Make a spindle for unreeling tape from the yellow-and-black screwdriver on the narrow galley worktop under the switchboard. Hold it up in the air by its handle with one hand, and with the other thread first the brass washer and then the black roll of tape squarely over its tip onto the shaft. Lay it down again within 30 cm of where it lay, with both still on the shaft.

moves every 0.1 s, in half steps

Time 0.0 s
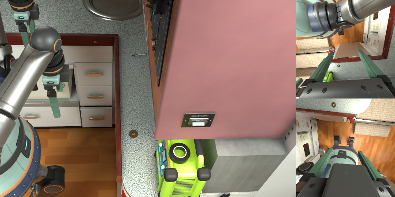C552 R453703402499600500506500400080e425666342 L422701461500600499493501600080e378676505

R500500500500500500467 L500500500500500500476
R506508502501496498500 L514508509498490499500
R514520503499490496500 L534520524494474498500
R525534506498484493500 L556534540489458496500
R535546509499480489500 L575546553483446494500
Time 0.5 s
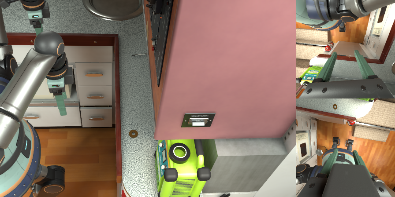C552 R457708403504600500515499401047e427667341 L431706467502600493470507595056e379679508

R542556514500478487500 L582556559481440494500
R546558515499476489500e521510501 L579562560482440492500
R545560517499478489500 L577566561480440489500
R544560519499480489500 L574568563480442489500
R545560523501480490500 L574570563478442489500
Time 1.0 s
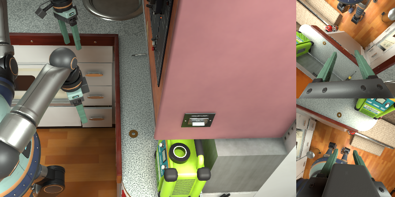C552 R469725408514599501535496407047e434671341 L453724484517596479425526561056e381691520

R547560524503482492500 L572572562479444487500e494560538
R544560525503484492500 L572572562479444487500
R544560525503484492500e527518515 L570572563477444486500
R542560525504486493500e527518515 L570572563475446485500
R542560527504486495500e530522516 L571572564475446485500
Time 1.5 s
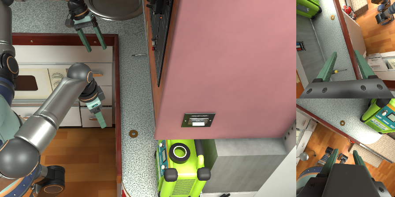C552 R481742415520598506549496413047e443676345 L472745502541587474410544508056e380710530

R542558527504488495500 L573570565475444487500
R542560527504490493500 L575568565473444487500e504526508
R539562528504490493500 L575568567473444487500
R539560528504490495500 L576564570473444487500
R539562528506492496500 L581562567470444488500
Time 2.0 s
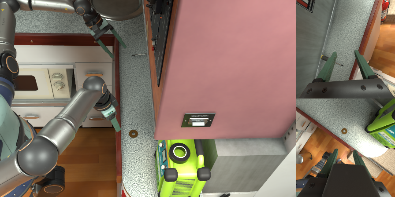C552 R493759422523597512557496418047e451684351 L493764519562576480427547451056e383720533

R537562529506492496500 L583558568468444487500
R535562528506492496500e525534525 L587554569466442487500
R535562528506494496500e523534527 L590548572466440487500e558636496
R535564528505494497500e523540527 L594544573464440488500
R535562528505494497500 L597536568464440488500
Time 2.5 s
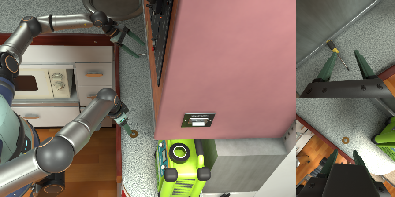C552 R502776430525595518562498422047e459694357 L517779538576564495470528409056e399750533

R532560525505494497500 L598534566463440492500
R526554523506496496500 L599524565463442492500
R520542517505498497500 L583516553468450494500
R515530513503498499500 L562510542476462496500
R508516509503498499500 L537504527486476497500
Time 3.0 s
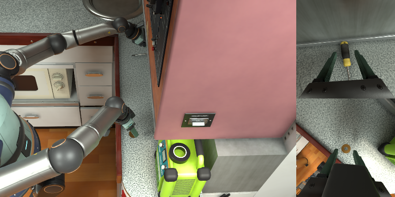C552 R508788435526594522565500424047e463705362 L538785549578562510511502401056e424761522

R503506503 L515502513
L500500506
hold
R500500500
hold
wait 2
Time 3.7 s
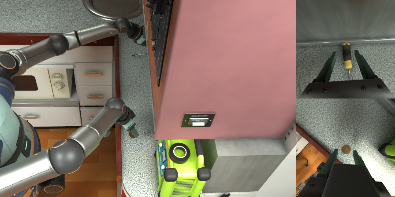C552 R508789435526594523565500424047e464705362 L540786551578562512515500401056e426761521

L499500502
hold
hold
R502502501 L503502499
R508514503 L509518497500496500500
R511528506500502500500e513532504 L520534496500494500500
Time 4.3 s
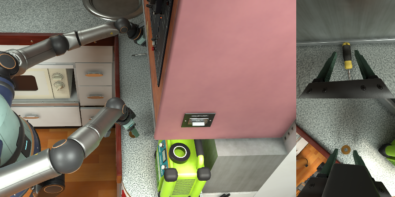C552 R509790435527594523565500424047e464706363 L540787551578561513516500401056e427761520

R511534506 L523538499
R509530505 L523532501
R505518504 L513520500
R501508503500500500483 L506506500500498500460
L502502501500498500460
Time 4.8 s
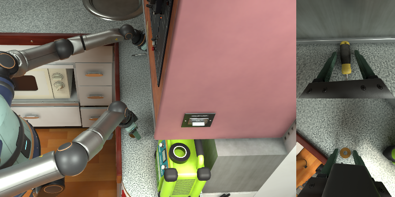C552 R511795436527594522564500423042e466712364 L545794551577562515518500402053e432762516

L501502503500500500460
L499502502500500500460
L500500500498500499465
R500506500500500500494
R498504499 L499496502
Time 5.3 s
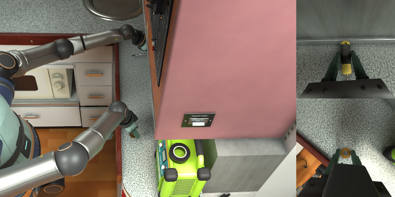C552 R511795436527594522564500423035e466712364 L545794551578561514518499402033e432762516

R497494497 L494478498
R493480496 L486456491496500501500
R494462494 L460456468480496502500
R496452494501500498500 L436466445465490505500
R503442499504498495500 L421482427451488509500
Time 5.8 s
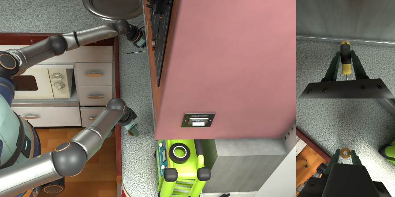C552 R510788435527593523564500424034e465708362 L537785545576564509523486404032e423762522

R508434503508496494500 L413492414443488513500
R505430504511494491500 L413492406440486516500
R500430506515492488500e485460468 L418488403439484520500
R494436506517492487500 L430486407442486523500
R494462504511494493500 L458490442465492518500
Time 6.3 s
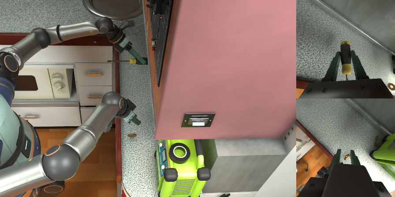C552 R510770437534587535569502427029e462698354 L515782521567573483541445427032e407760529

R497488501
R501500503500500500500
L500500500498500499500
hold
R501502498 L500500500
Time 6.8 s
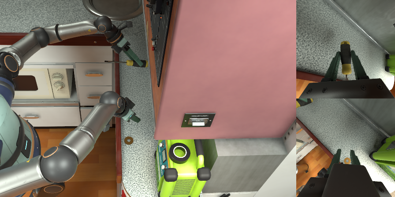C552 R510768437535586537570502428029e461698353 L513781518564574480544443431032e407760529

hold
hold
R495518490494514506519
R490542480489530513500
R482566473485542518500
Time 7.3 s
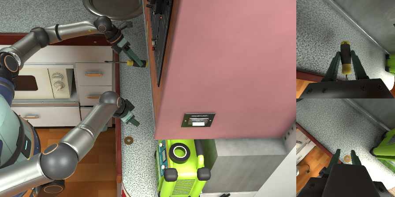C552 R509773435534589529561502421037e461698356 L513781518564574480544443431032e407760529

R475578468485550520500
R476566471487544519500
R479546474491532514500
R486524485496516507500
R496508494
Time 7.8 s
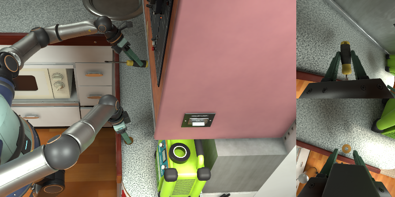C552 R503788428527596509531500405048e461701363 L513781518564574480544443431032e407760529

hold
hold
R508516501
R516532501
R516538503e515534505
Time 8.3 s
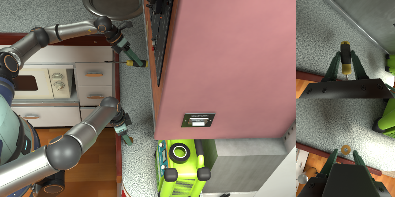C552 R505791428527596509531500405048e462704364 L513781518564574480544443431032e407760529

R512532502e514532503
R506520500
R502508501500500500482
hold
hold
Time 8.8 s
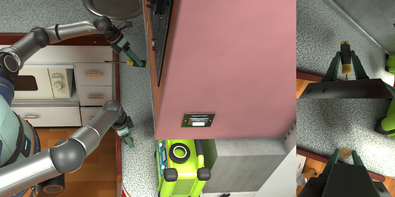C552 R507795428527596509531500405037e464708364 L513781518565574480544443431032e407760529

hold
R499504502 L500496500
R496484501 L493476496497500501500
R496458501501498498496 L486458485494498504500
R510428501502494494500 L472460451481494513500
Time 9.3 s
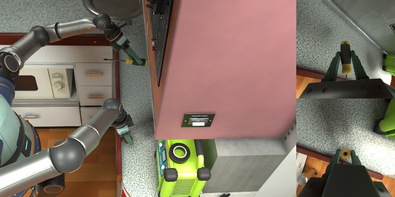C552 R506791428528596509532500405033e463705363 L512777517564574479545442432032e407758529

R525414500506488489500 L463474414467490523500
R530404493509482486500 L466486394462486532500
R520400485512478483500e484452440 L472492389461482535500
R503394480515472480500e477448423 L481494386463478540500
R482398484519468481500e476458414 L491500389470476547500
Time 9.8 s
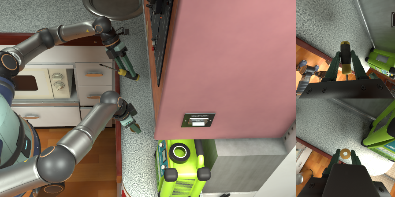C552 R511765426538589524549503413033e459694349 L504772490546580462571441461032e416759526

R468402502520466485500e477470425 L503508391477474549500
R460406525519468487500 L512516394486472548500
R458414545518472489500 L515524399496470545500
R463426555515476492500 L514528408502470539500
R473444548512482496500 L510526427506476527500e553484456
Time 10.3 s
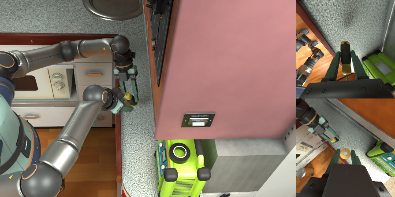C552 R501740433538578549572509431033e455689337 L506777461518591462596475488032e440760510

R482464536509488499500 L506518451505482516500e532482475
R491482520 L504508476502490507500e516494484
L501502492e504502495
hold
hold
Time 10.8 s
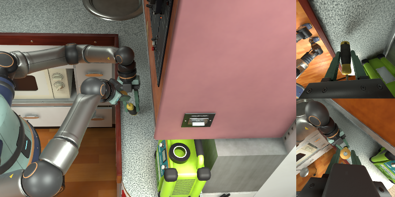C552 R499736438535576554575511435033e455689338 L507780454514593466598483495032e444758506

R500500500501500498500
hold
L502500501
hold
hold
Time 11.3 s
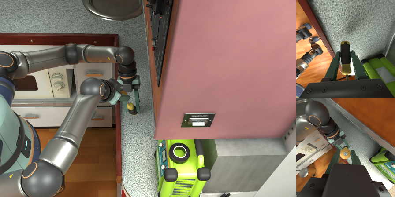C552 R499736438536576555575511435033e455689338 L507779454514593466598483495032e444758506

hold
R504514506493500502500
R508526513488500504500
R508528515
R507524511497500501500
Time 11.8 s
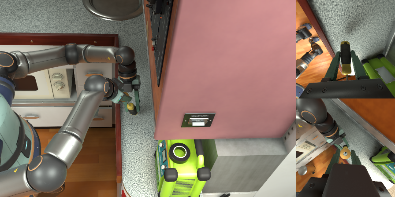C552 R500741441534579550575509435033e457690343 L507779454514593466598483495032e444758506

R506528508
R508536513 L500500500
R511546518e508510522
R512552521
R512556521
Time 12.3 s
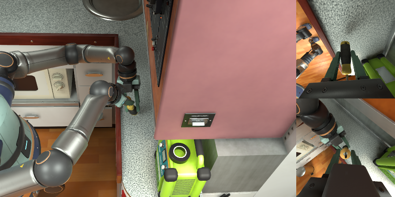C552 R503752445534580550575509435033e459694348 L507779454515593466598483495032e444758506

R512558521
R510552520
R508540515500500500517
R504522508
R501508503
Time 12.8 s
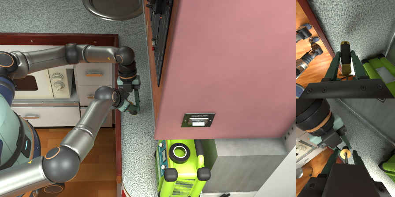C552 R505763449534580550575509435049e462699353 L507780454514593466598483495032e444758506

R500500500
R499496497500502500500
R492480480503504503500
R482466458506510508530
R480474434513526523500
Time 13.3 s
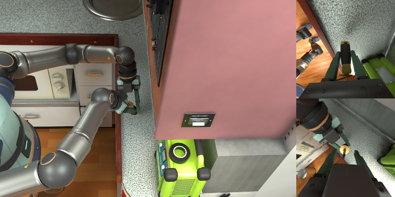C552 R503759444534579550572513432055e461696348 L507780454514593466598483495032e444758506

R482494416522542537500e486482415
R487500407528550543500e481490405
R491496408530550544500e480502401
R496488410530548544500e479512404
R504482413529550546500
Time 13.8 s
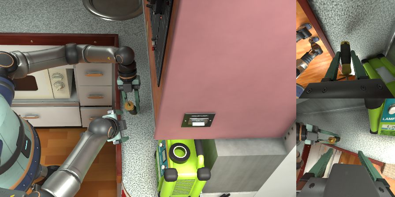C552 R500756418527577558519555419080e456695323 L507779454514593466598483495032e444758506

R509476417530548544500
R513470418528548543500
R518464420530548544500
R523462423532548544500e463520439
R530462428532548544500
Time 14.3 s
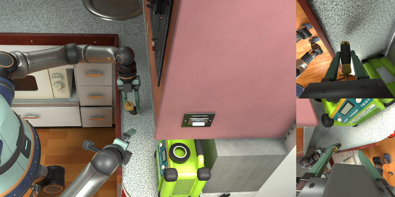C552 R504747396525569568458571444080e446701301 L507780454514593466598483495032e444758506

R536460436530546542500
R543462441530546544500
R547464446532546544500
R553468454532548544500
R559476463532546544500
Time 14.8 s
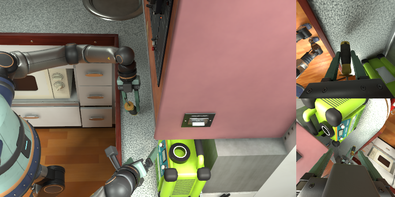C552 R517738381531559575415553493080e442706294 L507779454515593466598483495032e444758506

R566484473532544544500
R571492482532544544500e523500520 L500500500499500502500
R578504494532544544500e530498531
R578516505530542542500
R566520509525534534500
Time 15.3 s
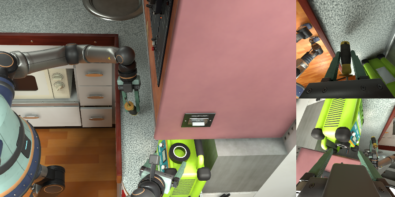C552 R537739379539551577409510539080e449707301 L507780454514593466599484495032e444758506

R548516508517524525500
R523508506509512511500
hold
R500500500
hold
R499502502
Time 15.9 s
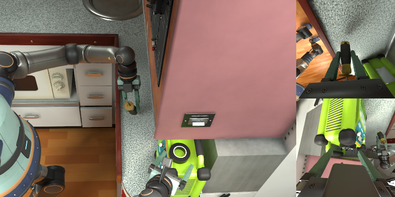C552 R542740380541550577412500547080e453708304 L507780454514593466599484495032e444758506

R501506517497500501500
R504512531495500503500
R510518539495500503500
R513522536
R514520528
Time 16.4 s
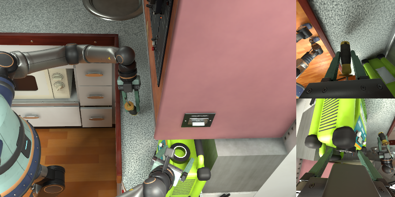C552 R544745388540553575412500547080e457708310 L507780454514593466599484495032e444758506

R510516520
R506510513
hold
R502500501
R500500500500502500480
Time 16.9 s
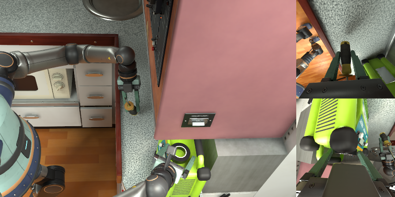C552 R546746390540552575412500547079e459709313 L507780454514593466599484495032e444758506

hold
hold
hold
hold
R492494499
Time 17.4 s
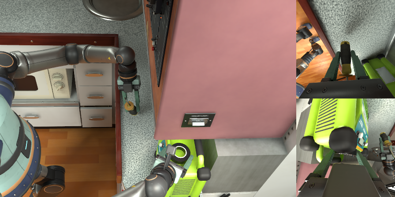C552 R546746390541552575412500548067e459709313 L507780454514593466599484495032e444758506

R482488498500500500490
R475488498
R475492498
R485494499
R494498500
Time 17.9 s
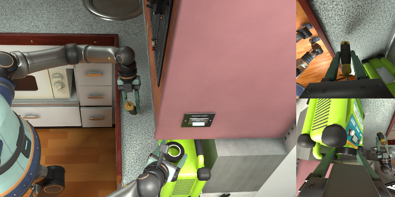C552 R540744390541552575412500548067e455706309 L507780454514593466599484495032e444758506

hold
hold
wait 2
R475494498
R448488497500498500500e466472474
R425488503499498502500
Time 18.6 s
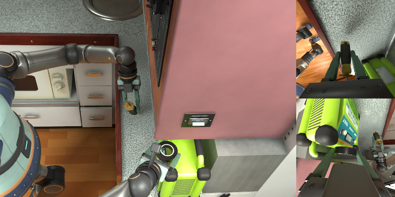C552 R533742390540552575412500547067e452703306 L507779454514593466599484495032e444758506

R412496517503500505500
R404508535508500509500
R405518551512496508500
R427514579520488496500
R455504603527482484500
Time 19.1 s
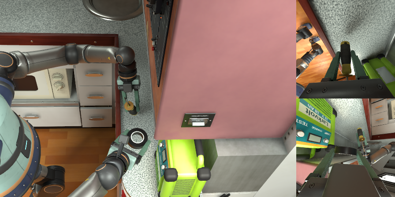C552 R510745405535543583409494542067e445700301 L507779454514593466599484495032e444758506

R468488614527480477500
R468472614521482475500
R461466609516484476500
R458466600513486479500
R465472579510490482500
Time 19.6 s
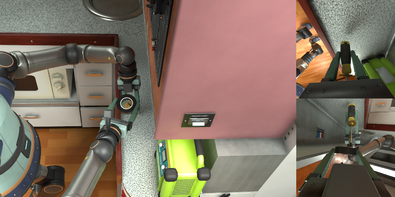C552 R501737434529522593404508528067e458709312 L507780454514593466599484495032e444758506

R473480554506492487500
R485490527
hold
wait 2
R500500500
R501502503
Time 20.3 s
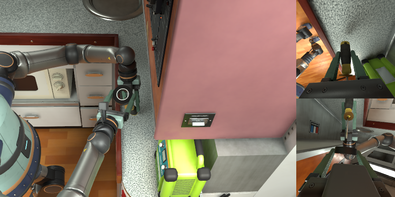C552 R498736439527519594404511526067e461709317 L507780454514593466599484495032e444758506

R506518508
R511534516503500499500
R514546522
R512552521
R511554518
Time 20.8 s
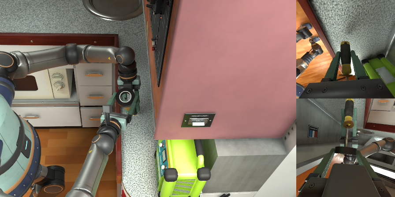C552 R501745443527518595404511525067e465718321 L507780454514593466599484495032e444758506

R511554516
R509556516
R508556513
R507552511
R504542508500502500513
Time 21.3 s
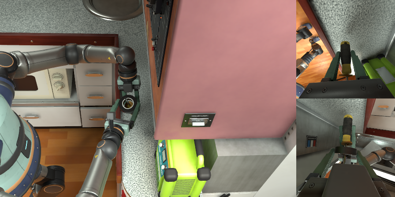C552 R503760447527518594404511525067e469732325 L507780454514593466599484495032e444758506

R503524503
hold
hold
R497498497
R492496478
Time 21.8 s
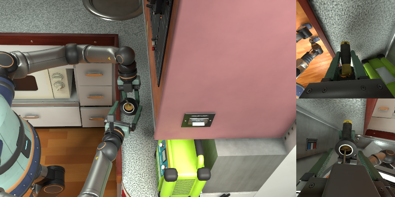C552 R503763448528518594404511526080e469734325 L507780454514593466599484495032e444758506

R487492456
R484488434
R481486418 L499498504503500499500
R481486411 L494494530508498494500
R485488413500498500500 L490490562516496489500
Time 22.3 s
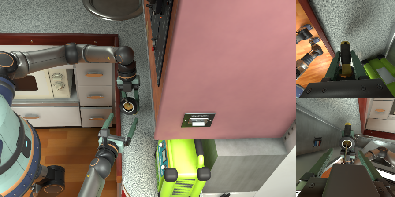C552 R499760429528518594404511527080e461733307 L507779457516594469598482495032e443757507

R487492430 L487490597527492484500
R492494453 L485492615533492484500
R496496475 L487498628538492487500
R498500493 L489502629540494494500
L494506631542496499500
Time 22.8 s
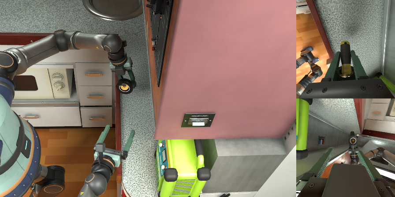C552 R497759418528518594404511526080e454737297 L503778484528596497596472494032e431753520

R502500501 L499508630544496502500
L505510630543498504500
L509510630542502508500
L514510629541504509500
L516508628541504509500
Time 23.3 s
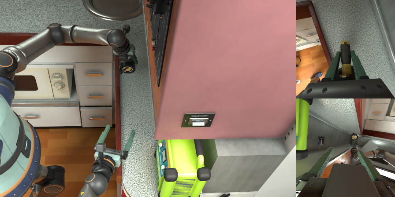C552 R497759418527518594404511526080e454737297 L505781524523590538597482484032e426749524

L521508625540506511500
L525508622539508511500
L525518603535508509500
L522532579532506506500
L515542543522504503500
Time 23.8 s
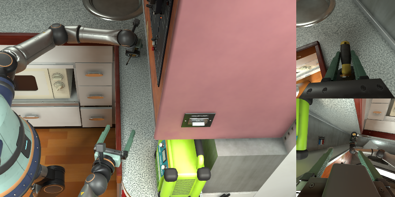C552 R497759418528518594404511526080e454737297 L510786554518574565597499475032e428749523

L506542513513502498500
L503526497
hold
L501514496
hold
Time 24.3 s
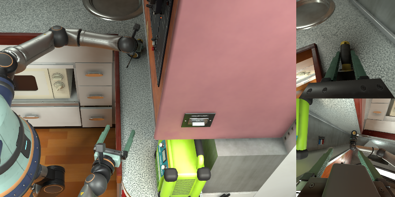C552 R497759418527518594404511526080e454737297 L510790556519570569597499474032e428751523

hold
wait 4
R506504521501496498500 L497484484496500501500
R511506544503492497500 L492458466486498497500
R513508563503488497500 L485452438471496492500
R513510574504486495500 L478468408454494491500
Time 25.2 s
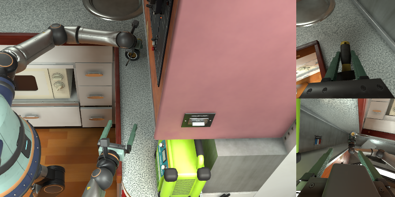C552 R499760426522516596403513520080e458743304 L509784548520577561597494475032e427749524

R516512585506484494500 L479480394446494491500
R517514588509482492500 L481486392446494492500
R515514587509482492500e520568597 L483488393446494492500
R515516589509484492500e515552602 L485490392443494494500
R515514589506488494500e510538602 L491492396443494494500
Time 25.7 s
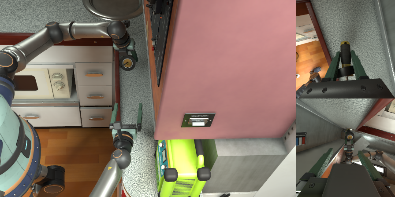C552 R503764451506508599402519505080e465760329 L504779520525595519597476489032e424749525

R513516587506492496500e504530601 L497494394445494494500
R513514582505494497500 L510498394448492497500
R513512574503498497500 L521504399455492502500
R510512558501500498500 L527508431479494506500
R506508540501500498500 L526508466502496507500
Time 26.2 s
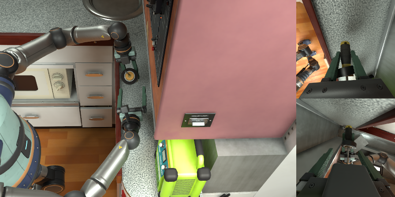C552 R507767472501504600402522500080e465765354 L507780495526595484597475505032e429753522

R502504520 L517502487507498504500
hold
hold
hold
hold
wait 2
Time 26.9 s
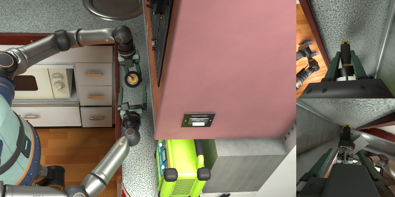C552 R507768474501504600403523500080e465765357 L509780493524596487597476505032e432753519

R501498498
hold
hold
hold
R497504514499500515500
R496506530500500525500
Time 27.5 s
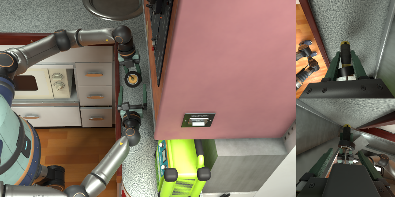C552 R507768475501504600402518500080e465765358 L509780493524596487597476505032e432753519

R496506539500502525500
R497506539500502519500
R499506535501500511500
R499502529
R501500517
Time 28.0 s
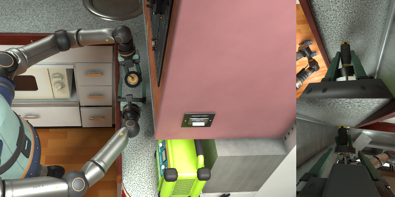C552 R506769485501504600400504500080e462763369 L509780493524596487597476505032e433753519

R499500508
hold
R500500500
R500500500500500500480
hold
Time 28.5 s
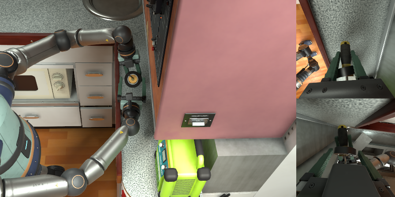C552 R506769486501504600400504501077e462763370 L509780493524596487597476505032e432753519

hold
hold
R498498499499502497500 L500500500500498500500
R499494497497508489500
R499490496497512482492
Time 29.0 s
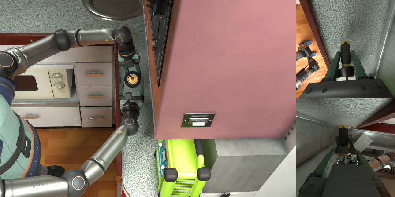C552 R506769486503505600400506502066e463763368 L509780493524596487597476506032e432753519

R503488492497512482500
R501486492498510487500
R499486491499506491500
R497484489
R496480486
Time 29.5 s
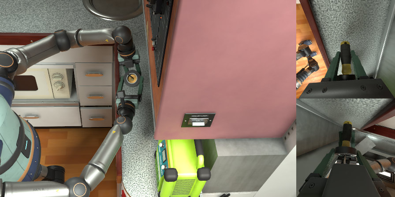C552 R506765483512506599402518510066e465761362 L509780493524596487597476506032e432753519

R493478483
R492478480
R492478478
R496486486
R499494496
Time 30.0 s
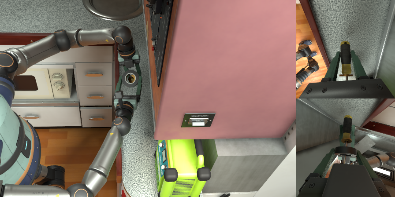C552 R504760479512506599402518510066e468757355 L509780493524596487597476506032e432753519

hold
hold
R497486491501500498500 L500496500503500499500
R493468477503498497500 L502492501503500497500
R487450464506496494500 L501488503506498494500
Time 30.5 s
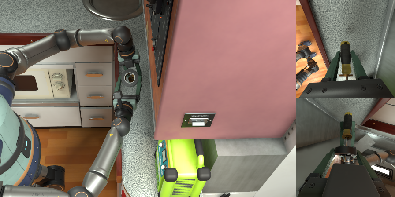C552 R503755475511504599402519510066e469756352 L510779493526596489597475506032e432753519

R482436458512494489500 L503482505511496491500
R480434453516492484500 L503474505517494487500
R478444451519490481500 L504468506520494484500
R482462458522490480500 L506466508521494482500
R489480469523490480500 L506464508521492482500e496484507
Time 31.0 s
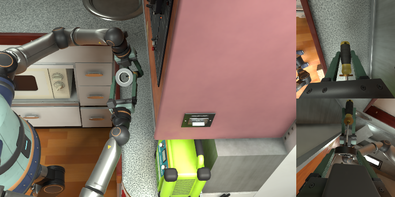C552 R498741464502487599406534506066e467762342 L511772495539592508592460505032e431751521

R495496484523490480500 L506466506521492482500
R501508496521490482500 L504468506520494484500
R508520515516494484500 L503474505515496488500
R513530532510496489500 L501482504509496491500
R517540544 L501492503506498496500
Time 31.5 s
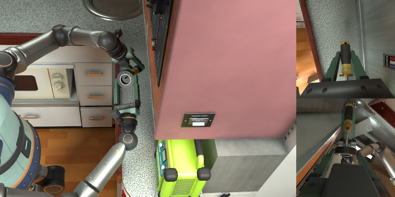C552 R500746467492472596411546506066e459775355 L512765497550584523586448503032e431748521

R521544551
R519542551
R515534545
R510524533
R506516519500500500514
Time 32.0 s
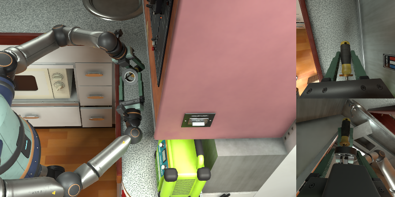C552 R504755478492472596411546506066e457771371 L512765497549584523586449503032e432748521

R504508508
hold
hold
hold
hold
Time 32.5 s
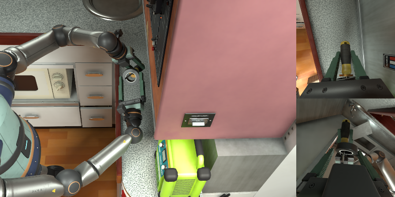C552 R504755479492472596411546506079e457770373 L512765497549584523586449503032e432748521

hold
hold
R501502496
R503508478
R502512456
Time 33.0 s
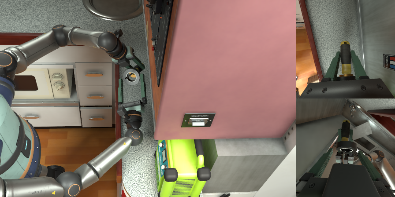C552 R505756475492472596411546506080e457771371 L512765497549584523586449503032e432748521

R500514437
R496512425500500500500 L497500503
R485504419 L489510522504500506500
R476496420e490530410 L479522544509502511500
R475494437 L471536568513504517500
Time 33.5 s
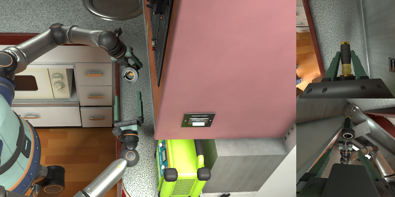C552 R501758455493473596411546506080e455781350 L509768503545585527589454499032e429748523

R480494458 L466544588520504523500
R490494480 L473544601527506526500
L484540606531510527500
L497534609533510528500
L511528607534510526500
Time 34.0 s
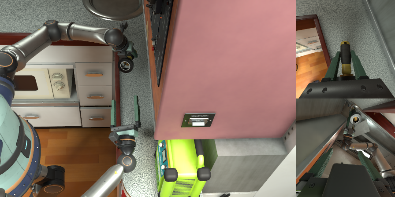C552 R499757451492473596411546506080e454783344 L504779529528585544596477485032e423747526

L525520608535512522500
L534516602534512520500
L532526582531508515500
L526538555525506508500
L516542527516504501500
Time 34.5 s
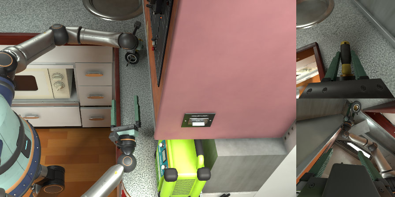C552 R499757451492473596411546506080e454783344 L511788554518573566596500473032e429749523

R500500500 L506538506511502497500
L503522499
L501508498
L501500498
hold
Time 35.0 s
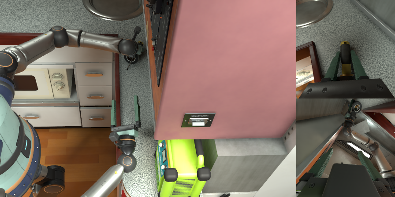C552 R499757451492473596411546506080e454783344 L511792554519570569596500473032e428751522

hold
hold
L500502500503500499500
L500506500505500497500
L500500500500500500500
L500500500500500500500
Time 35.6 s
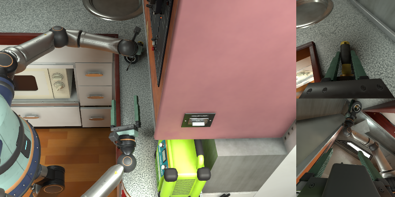C552 R499757451492473596411546506080e454783344 L511792554520570569596500472032e428751522

hold
hold
hold
hold
L500500500500500500526
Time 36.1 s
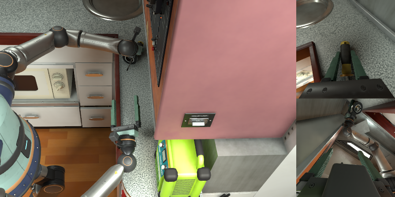C552 R499757451492473596411546506080e454783344 L511792554520569570596500472032e428751522

L500500500503498499500
hold
hold
hold
hold
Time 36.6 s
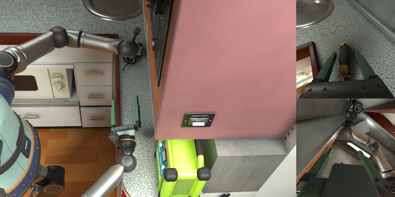C552 R499757451492473596411546506080e454783344 L511792554520568571596500473058e428751522

L500498500
L497484491
L491462476
L488442460
L485428449
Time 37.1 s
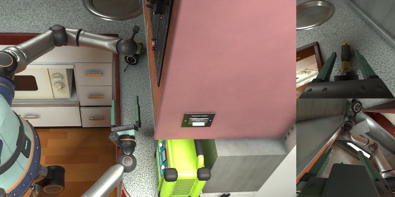C552 R499757451492473596411546506080e454783344 L510786550520568571596500473058e428749523

L486434453e505466504
L487446462e505462504
L492466478
hold
L500500500
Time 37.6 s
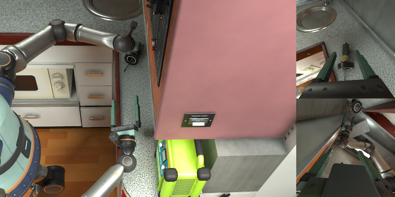C552 R499757451492473596411546506080e454783344 L507772540520568571596500473058e429743523

hold
hold
hold
hold
hold
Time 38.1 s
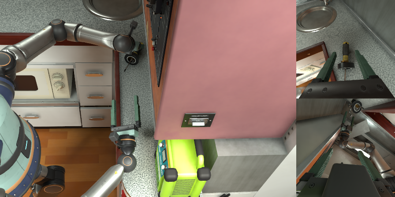C552 R499757451492473596411546506080e454783344 L507772541520568571596500473058e429743523

hold
hold
hold
hold
hold
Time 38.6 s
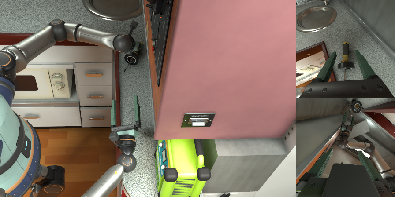C552 R499757451492473596411546506080e454783344 L507772541520568571596500473058e429743523

done
